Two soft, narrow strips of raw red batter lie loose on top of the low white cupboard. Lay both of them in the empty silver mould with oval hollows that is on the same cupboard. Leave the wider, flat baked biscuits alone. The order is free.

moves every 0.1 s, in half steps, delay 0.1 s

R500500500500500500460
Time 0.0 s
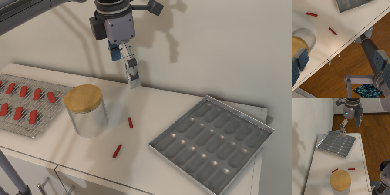C541 R478590375500600500539500408106

R492508499500496500460
R478522499500490500460
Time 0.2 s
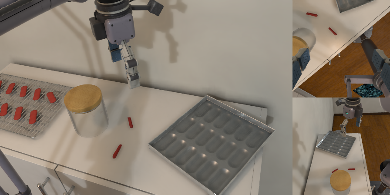C541 R477590375500600500539500408095

R466546501500480500460
R462570501500472500469
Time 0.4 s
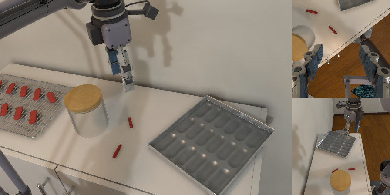C541 R474594375500600500544500410060

R466584501500470500500
R470588500500470500500
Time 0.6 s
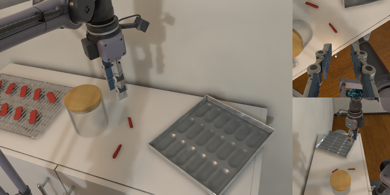C541 R470602375500600500554500416034

R474590500500468502500
R476590499500468502500
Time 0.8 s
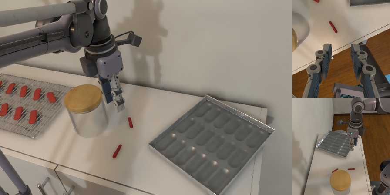C541 R467612376501600500564500423034

R476590499500468500500
R478590501500468500500
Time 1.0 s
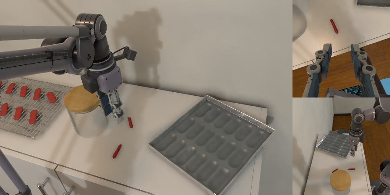C541 R464623376500600500573500431034

R482590501500470500500
R482592501500470500500
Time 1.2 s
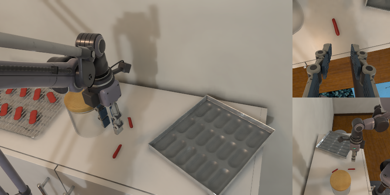C541 R462633376500600500581500441034

R486582500500472500500
R488570500498474500500
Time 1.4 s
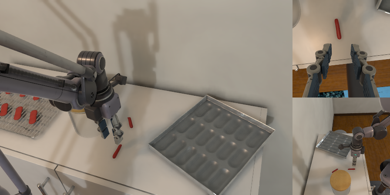C541 R460643376500600500587500450034

R492556499498480500500
R494542499500486500500
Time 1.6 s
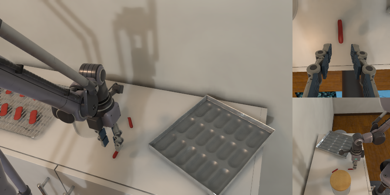C541 R459651376500600500591500459034

R496524501500492500500
R500508500
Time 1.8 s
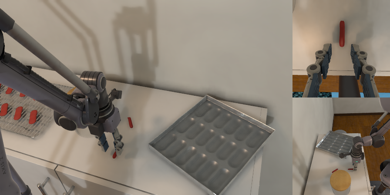C541 R458655376500600500593500463034

hold
R500500500
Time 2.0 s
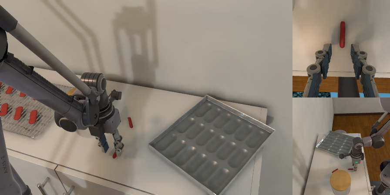C541 R458655376500600500593499464034

R500500500500500500490
R500502500
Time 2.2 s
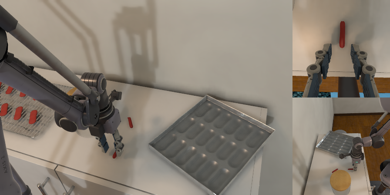C541 R458655376500600500593500463034

R502504500
R502508500
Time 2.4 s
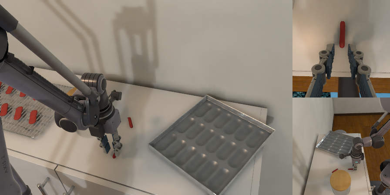C541 R458656376500600500593499464024

R500508498
R500508498
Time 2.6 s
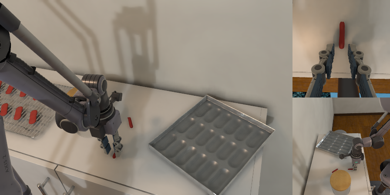C541 R459657375500600500593500464024

R502508498
R502508500
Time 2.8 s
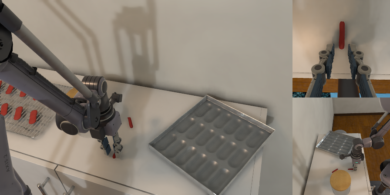C541 R459658375500600500593500464024

R500508500500498500500
R500508500
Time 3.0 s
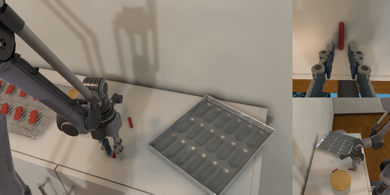C541 R459658375500600500593500464024

R502510502
R503510504
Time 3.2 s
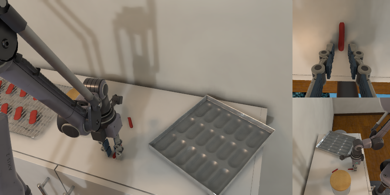C541 R459659375500600500593500464024

R503508504
R501508504
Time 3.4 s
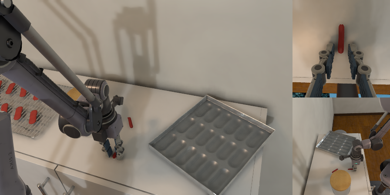C541 R459660376500600500593500464024

R500500500
hold
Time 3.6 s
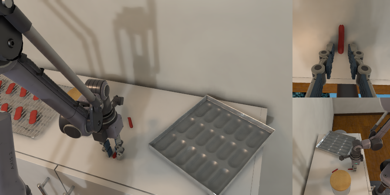C541 R459660376500600500593500464024

hold
hold
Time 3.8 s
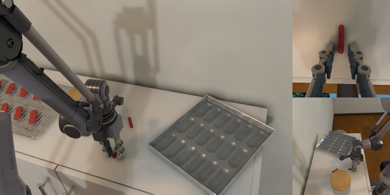C541 R459660376500600500593500464024

hold
hold
R500500500500500500487
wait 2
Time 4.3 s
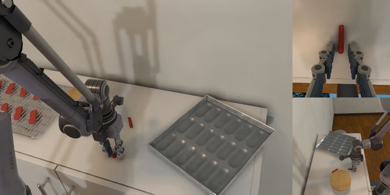C541 R459660376500600500593500464024

hold
hold
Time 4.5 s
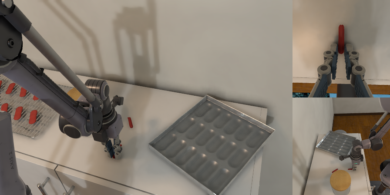C541 R459660376500600500593500464011

hold
R500490500
R500480500
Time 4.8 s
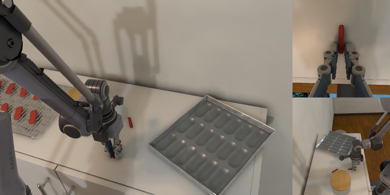C541 R459660376500600500593500464011

R500474500
R500474500
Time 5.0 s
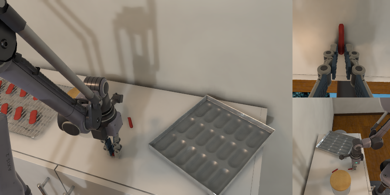C541 R459658376500600500593500464011

R500482500
R500494500
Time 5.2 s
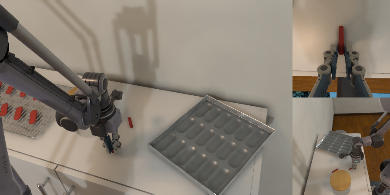C541 R459655376500600500593500464011

hold
hold
R502488500500504500500
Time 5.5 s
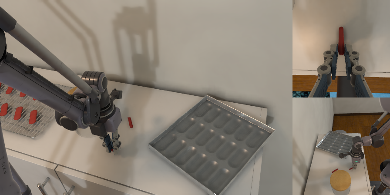C541 R459654376500600500593500464011

R508472499500506500500
R524458497500510500500
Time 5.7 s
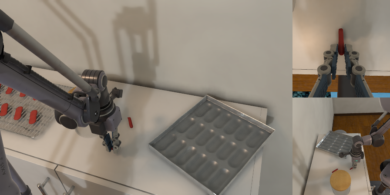C541 R460652376500600500593500463011

R544452494500514500500
R567458490500518500500
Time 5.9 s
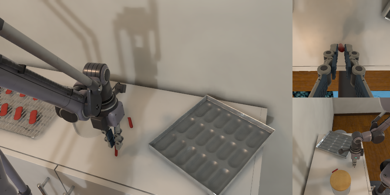C541 R463647375500600500591500459011

R589466487500522500500
R601480484500522500500
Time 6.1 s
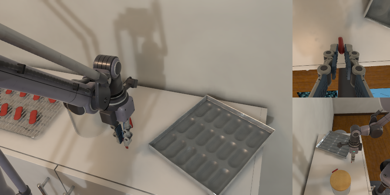C541 R471643374500600500588500452011

R603494483500522500500
R603504485500522498500
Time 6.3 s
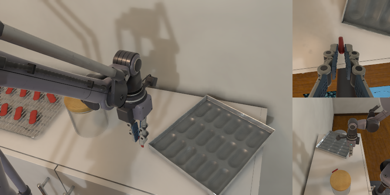C541 R483641372499600500583500445011

R601514486500522498500
R587520488500520498500
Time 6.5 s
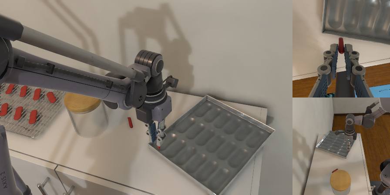C541 R494642371500600500578500438011

R571524490500516498500
R551524493500512498500
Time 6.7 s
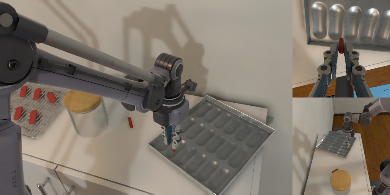C541 R503644369500600500573500432011

R534522495500508500500
R516512498500504500500
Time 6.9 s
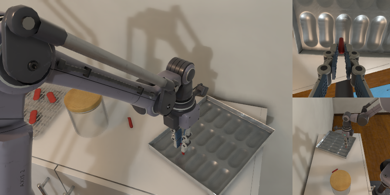C541 R509647369500600500571500429011

R504504499
hold
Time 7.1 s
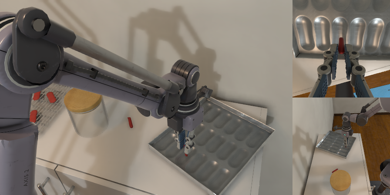C541 R510648368499600500570500428011

hold
hold
R505508503
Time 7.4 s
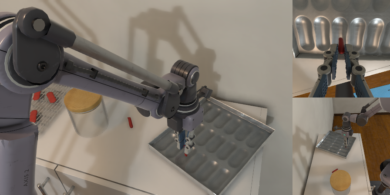C541 R510648368500600500570500428011

R507520507
R505528503
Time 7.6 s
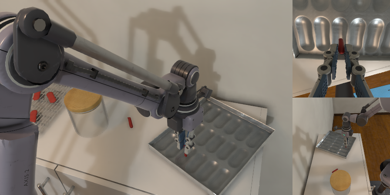C541 R510649369500600500570500428011

R498532498
R495530493
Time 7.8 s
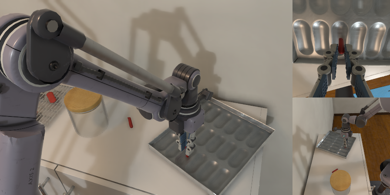C541 R511652369500600500570500428011

R491524491
R493516491
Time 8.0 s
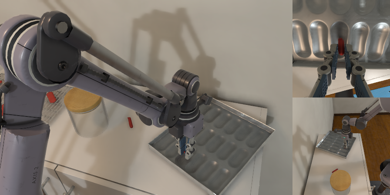C541 R510655369500600500570500428011

R493508495
R497504496
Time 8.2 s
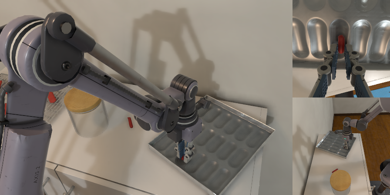C541 R509657368500600500570500428011

hold
R500500500
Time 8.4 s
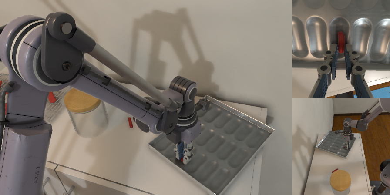C541 R509658367500600500570500428011

hold
R500500500500500500515
R500500500
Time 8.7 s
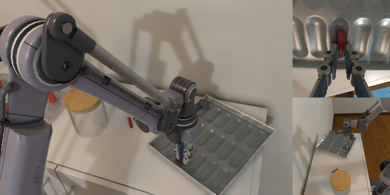C541 R509658367500600500570500428011

hold
hold
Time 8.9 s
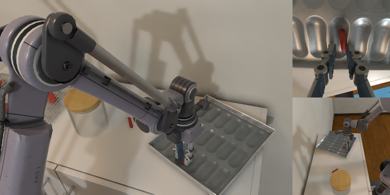C541 R509658367500600500570500428026

R500498500
R500488500
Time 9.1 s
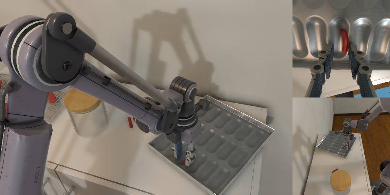C541 R509658367500600500570500428026

R500480500
R500478500
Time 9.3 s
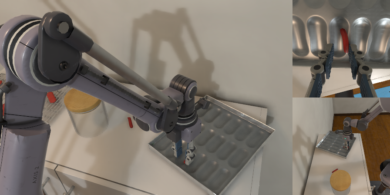C541 R509656367500600500570500428026

R500480500
R500488500
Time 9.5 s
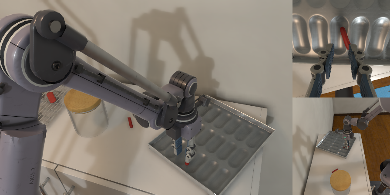C541 R509654367500600500570500428026

hold
hold
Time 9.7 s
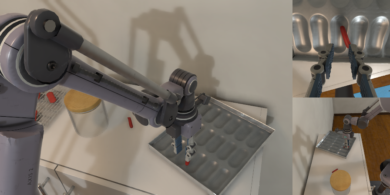C541 R509653367500600500570500428026

R488490512500490500508
R472482528500478500500
R454480545500466500500
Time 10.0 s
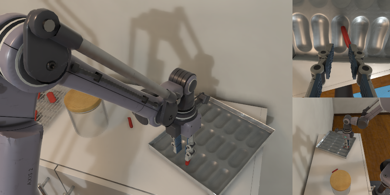C541 R508652368500600500572500431028

R441480557500456500500
R434486564500452500500
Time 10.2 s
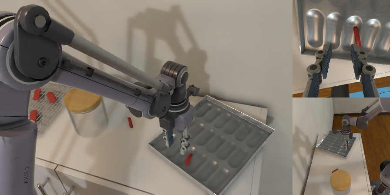C541 R503650373500600500580500440034

R433494566502452500500
R432500564502452500500
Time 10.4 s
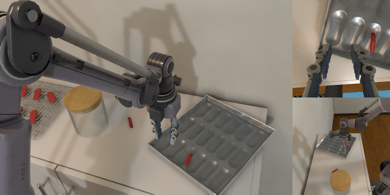C541 R496648380500600499590500456034

R432504564500452500500
R434512564500452502500
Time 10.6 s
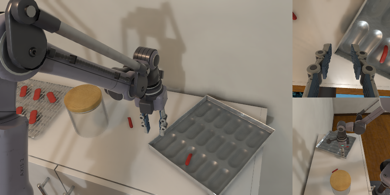C541 R488648387501600500596499473034

R436518562500454502500
R445524552500460500500
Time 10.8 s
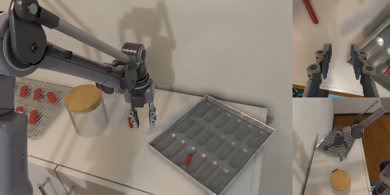C541 R481649394500600500600500492034

R456528543502466500500
R470528531502474502500
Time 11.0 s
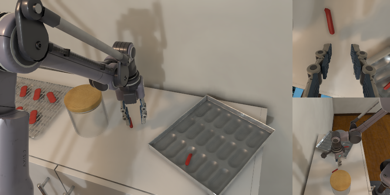C541 R474651400501600499600499508034

R482522519500482502500
R491512507500490500500
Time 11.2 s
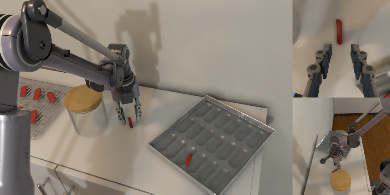C541 R471655404500600500598500518034

hold
R500502500
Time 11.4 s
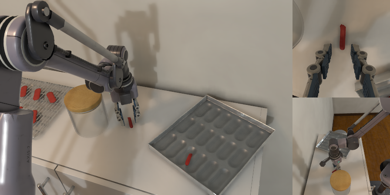C541 R469656405500600500597500522034

hold
R502500500500500500490
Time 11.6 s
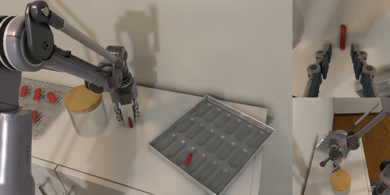C541 R469656405500600500597500523034

R502502498
R502506498
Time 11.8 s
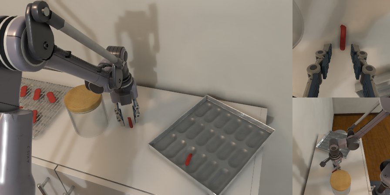C541 R469656405500600500597500523032

R504508497
R504506497
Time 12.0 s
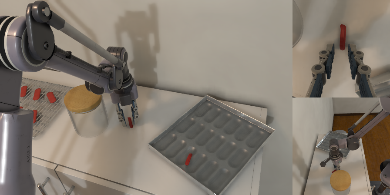C541 R470657405500600500597500523024

R502506498
R502508498
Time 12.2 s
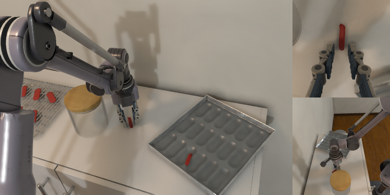C541 R470658404500600500597500523024

R500508500
R500508502
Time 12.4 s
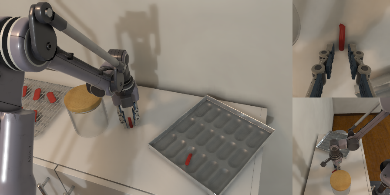C541 R470659404500600500597500523024

R499510504
R499510504
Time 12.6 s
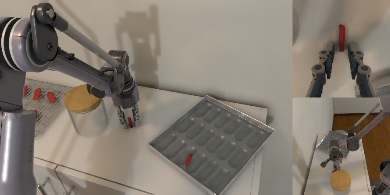C541 R470659404500600500597500523024

R499508504
R500500500
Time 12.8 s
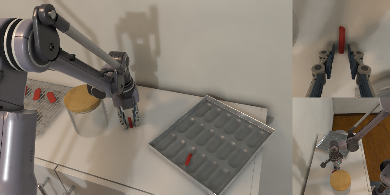C541 R470660405500600500597500523024

hold
hold
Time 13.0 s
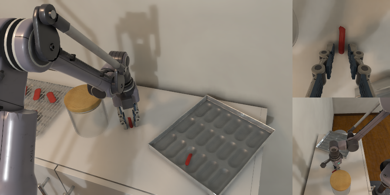C541 R470660405500600500597500523024

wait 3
R500500500500500500487
hold
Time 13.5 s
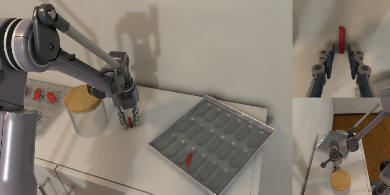C541 R470660405500600500597500523024

hold
hold
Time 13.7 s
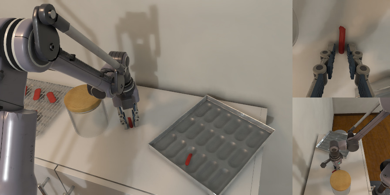C541 R470660405500600500597500523013

hold
hold
R500490500
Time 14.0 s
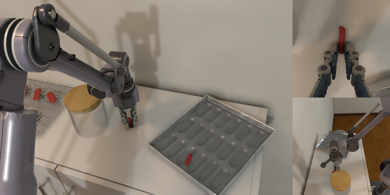C541 R470660405500600500597500523011

R500480500
R500474500
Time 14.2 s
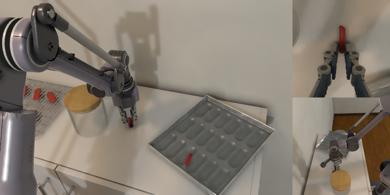C541 R470659405500600500597500523011

R500472500
R502482500
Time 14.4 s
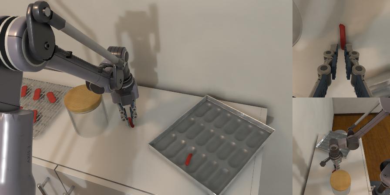C541 R470655405500600500597500523011

hold
R500500500
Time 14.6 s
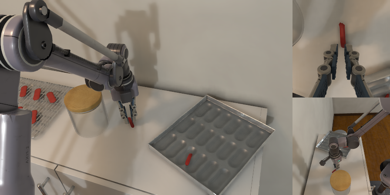C541 R470654405500600500597500523011

hold
R500500500500500500523
R500500500
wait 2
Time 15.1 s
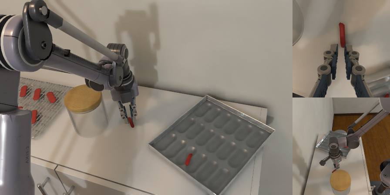C541 R470654405500600500597500523011

hold
hold
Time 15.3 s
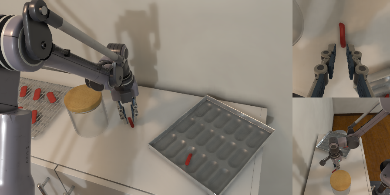C541 R470654405500600500597500523028

hold
hold
R500502500500498500490
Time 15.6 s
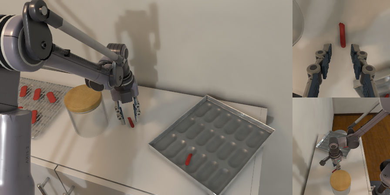C541 R470654405500600500597500523034

R502506500500496500500
R504510499500494500500
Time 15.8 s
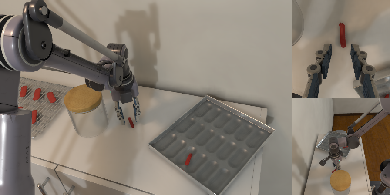C541 R470654405500600500597500523030

R504510499500492500500
R504510497500492500500
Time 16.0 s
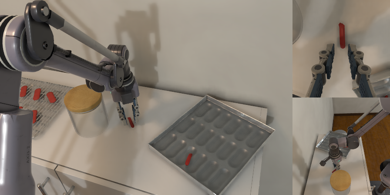C541 R470656405500600500597500525024

R504510497500494500500
R502510500500494500500
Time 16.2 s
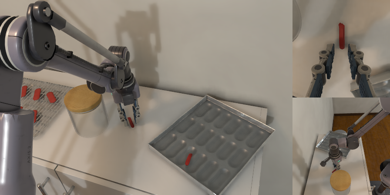C541 R471657404500600500596500529024

R502510500500492500500
R502510500
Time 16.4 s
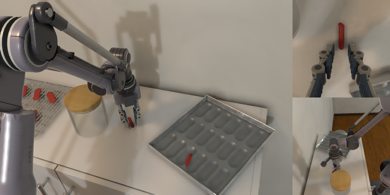C541 R471658404500600500595500531024

R500508502500498500500
R499508504
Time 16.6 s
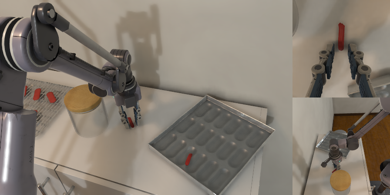C541 R471659404500600500594500533024

R499510504
R499510504
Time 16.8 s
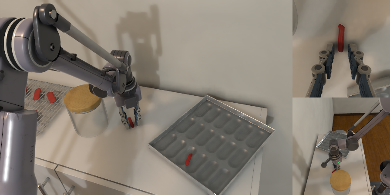C541 R471660405500600500594500533024

R500500500
hold
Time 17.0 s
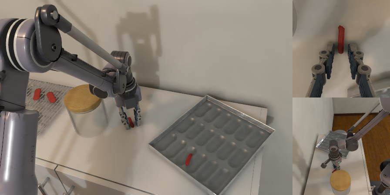C541 R471660405500600500594500533024

hold
hold
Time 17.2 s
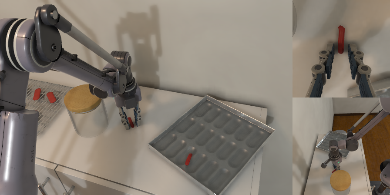C541 R471660405500600500594500533024

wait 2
R500500500500500500486
hold
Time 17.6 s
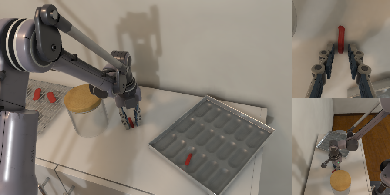C541 R471660405500600500594500533024

hold
hold
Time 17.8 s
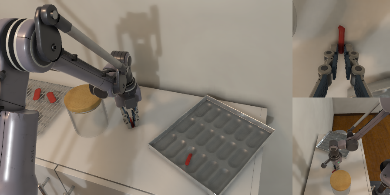C541 R471660405500600500594500533010

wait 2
R502488500500506500500
R508474499500514500500
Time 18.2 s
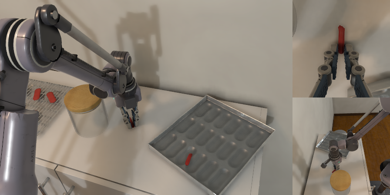C541 R471660405500600500595500533010

R521462493500524500500
R537454487500532500500
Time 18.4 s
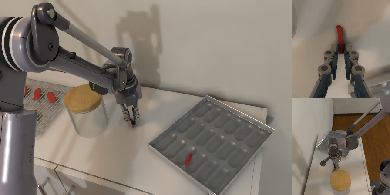C541 R473656405500600500597500526010

R559456477500540500500
R579462471500546500500
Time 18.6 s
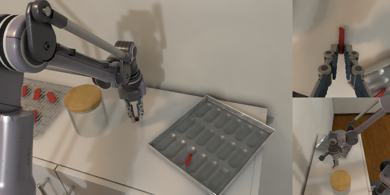C541 R477651403500600500599500513010

R586472468500548500500
R588482467500548500500
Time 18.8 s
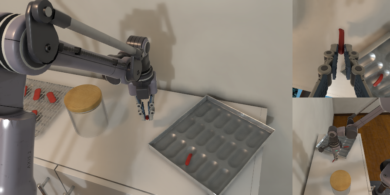C541 R487647399500600500600500494010

R590490467500548500500
R592494467500548500500
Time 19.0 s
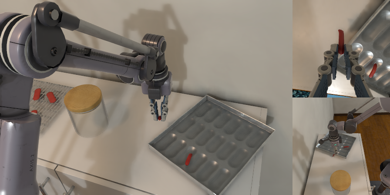C541 R497646396500600500597500476010

R592498467500548498500
R590504467500548498500
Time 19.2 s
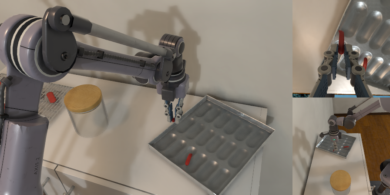C541 R507645392499600500591501459010

R581508470500542500500
R565510477500536500500
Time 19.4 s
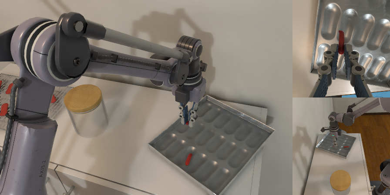C541 R517646388500600500582500443010

R548512483500526498500
R535510487500518498500
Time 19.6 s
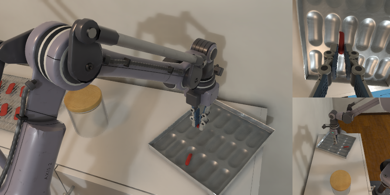C541 R523647386499600500574501433010

R517506494500510500500
hold
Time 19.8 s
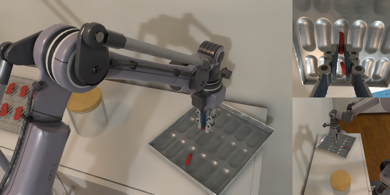C541 R527648385500600500570500429010

R500500500
hold
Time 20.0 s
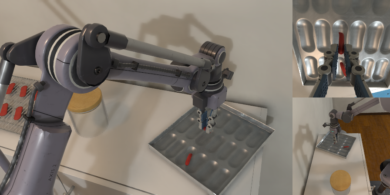C541 R527648385500600500570500428010

hold
R505510505
R507520509
R503528504
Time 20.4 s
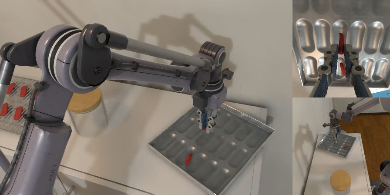C541 R527649385500600500570500428010

R495532495500502500500
R490530489
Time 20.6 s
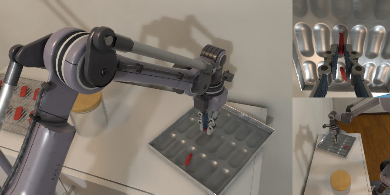C541 R528652386500600500570500429010

R488522490
R491516491
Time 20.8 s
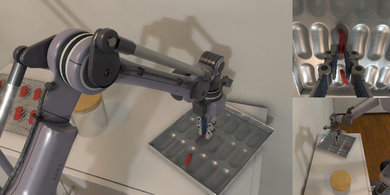C541 R527655385500600500569500428010

R493510493
R495504497
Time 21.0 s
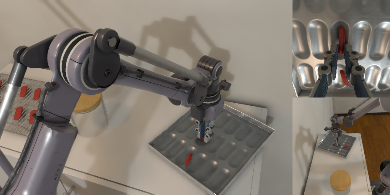C541 R526657384500600500569500428010

hold
hold
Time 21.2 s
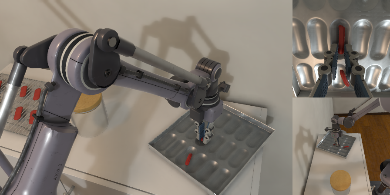C541 R525658383500600500569500428010

hold
R500500500500500500516
hold
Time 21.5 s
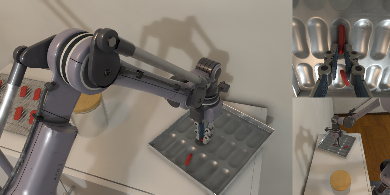C541 R525658383500600500569500428010

hold
hold
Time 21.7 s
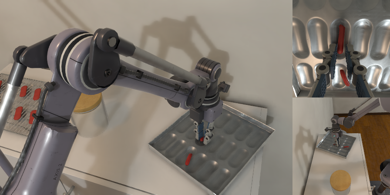C541 R525658383500600500569500428023

R500494500
R500484500
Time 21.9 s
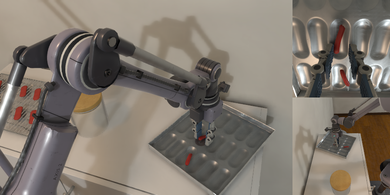C541 R525658383500600500569500428026

R500478500
R500478500
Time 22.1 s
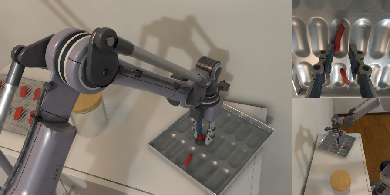C541 R525656383500600500569500428026

R500484500
hold
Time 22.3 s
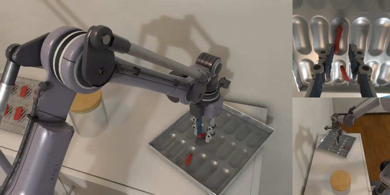C541 R525654383500600500569500428026

hold
hold
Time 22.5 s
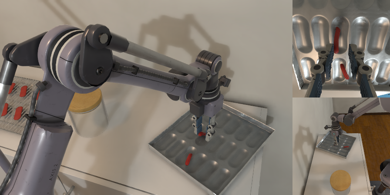C541 R525653383500600500569500428026

R506512497
R509522493
R510524488
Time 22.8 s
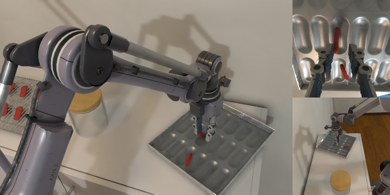C541 R525654383500600500569500428026

R510520488
R512512486
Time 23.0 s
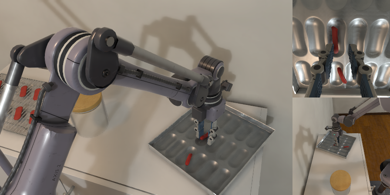C541 R527656382500600500569500428026

R514506484
R516502484
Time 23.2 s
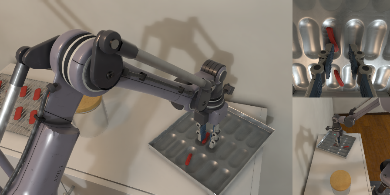C541 R528658380500600500569500428026

R516500484
R512496488
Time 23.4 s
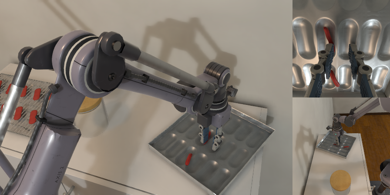C541 R530658378500600500569501428026

R507492493
R503482495
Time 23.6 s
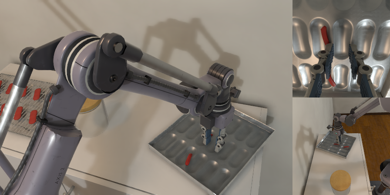C541 R531658377500600500569501428026

R502474498
R500474500
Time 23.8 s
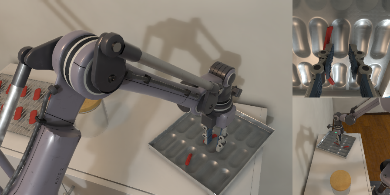C541 R531656377500600500569500428026

R500478500
R500488500
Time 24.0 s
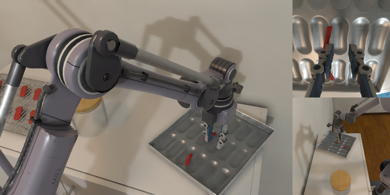C541 R532653377500600500569500428026

hold
hold
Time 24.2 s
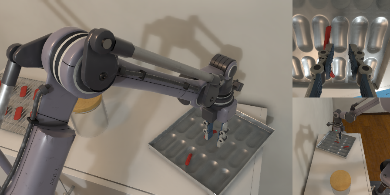C541 R532651376500600500569500428026

R499514504
R497526507
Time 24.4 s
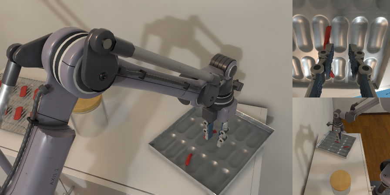C541 R532651376500600500569500428026

R497528507
R499524504
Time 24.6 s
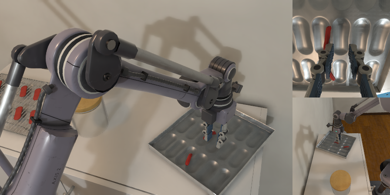C541 R531654377500600500569500428026

R502516502
R503508495
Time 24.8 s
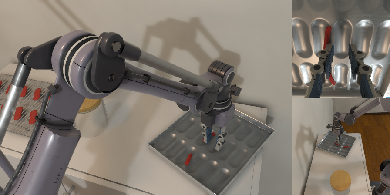C541 R531657378500600500569500428026

R504504487
R503502481
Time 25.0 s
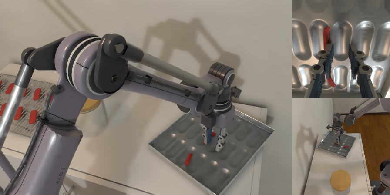C541 R531658377500600500569500428026

R503500477
R503500477
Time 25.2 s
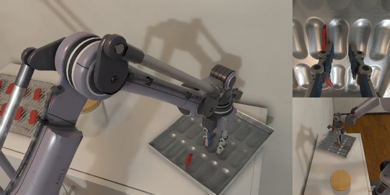C541 R532658375500600500569500428026

R501500480
R501496482
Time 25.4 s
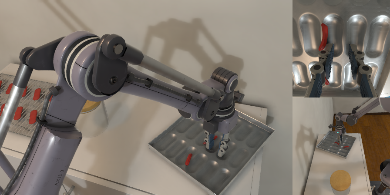C541 R532658373500600500569500428026

R502488486
R501480492
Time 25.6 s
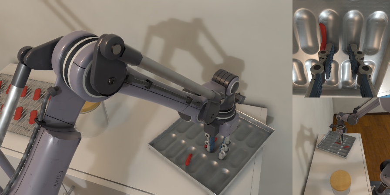C541 R532658371500600500569500428026

R499474496
R499476496
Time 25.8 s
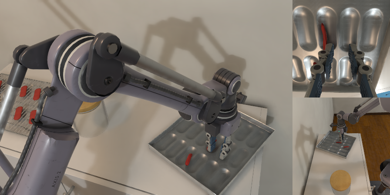C541 R533656370500600500569500428026

R500486498
hold
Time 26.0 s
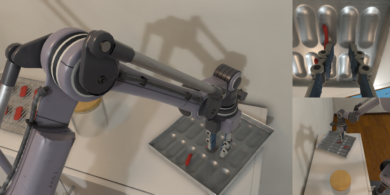C541 R532653369500600500569500428026

R500498500
hold
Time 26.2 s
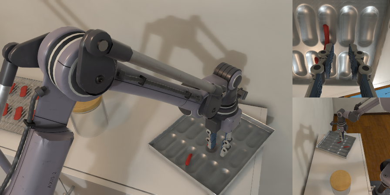C541 R532652369500600500569500428026

R502498500
R505488503
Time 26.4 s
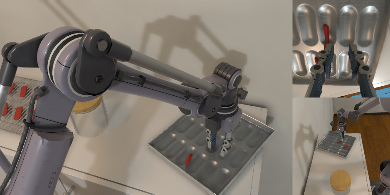C541 R532652369500600500569500428026

R505476505
R505472507
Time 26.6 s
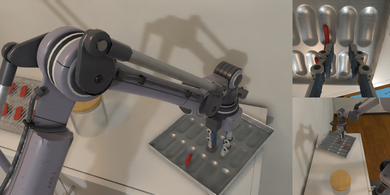C541 R533651370500600500569500428026

R507474507
R505484503
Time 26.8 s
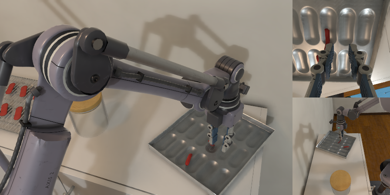C541 R533648370500600500569500428026

hold
hold
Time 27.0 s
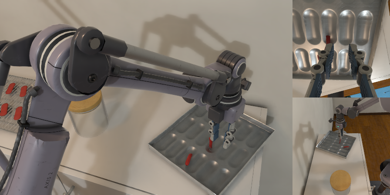C541 R534646371500600500569500428026

hold
hold
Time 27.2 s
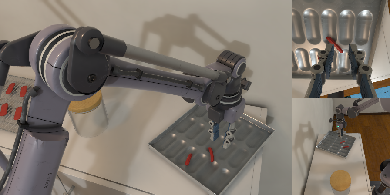C541 R534646371500600500569500428026

hold
R498484500500500500540
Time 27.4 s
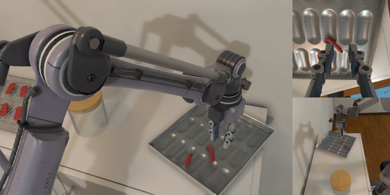C541 R534646371500600500569500428026

R498466498500500500540
R491448493500500500538
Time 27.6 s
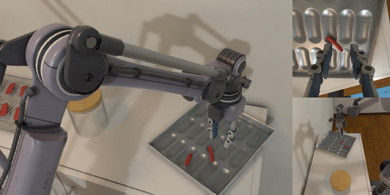C541 R534643371500600500569500428041

R486436486
R479434481
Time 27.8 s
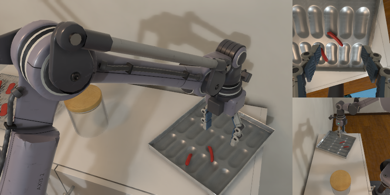C541 R533637370500600500569500428070

R475438477
R475448479
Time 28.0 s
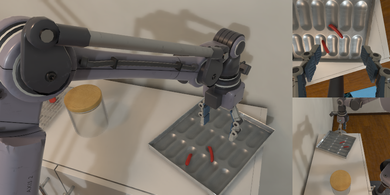C541 R530630367500600500569500428070

R479462483
R486480490
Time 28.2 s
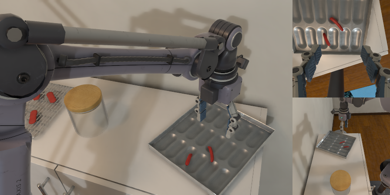C541 R528624365500600500569500428070

hold
hold
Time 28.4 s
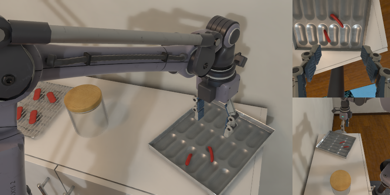C541 R526623364500600500569500428070

hold
hold
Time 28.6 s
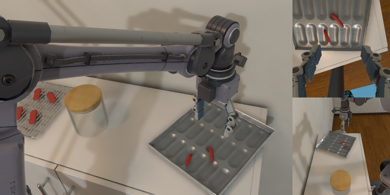C541 R526623364500600500569500428070

hold
hold
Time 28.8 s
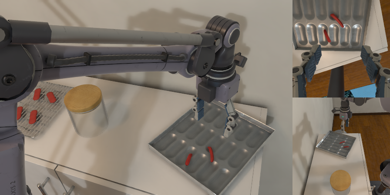C541 R526623364500600500569500428070

hold
hold
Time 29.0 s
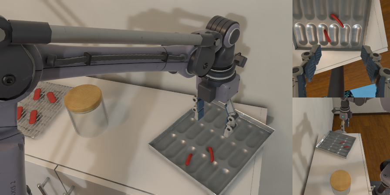C541 R526623364500600500569500428070

hold
hold
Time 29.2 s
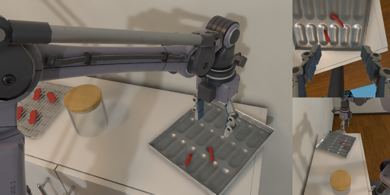C541 R526623364500600500569500428070

done
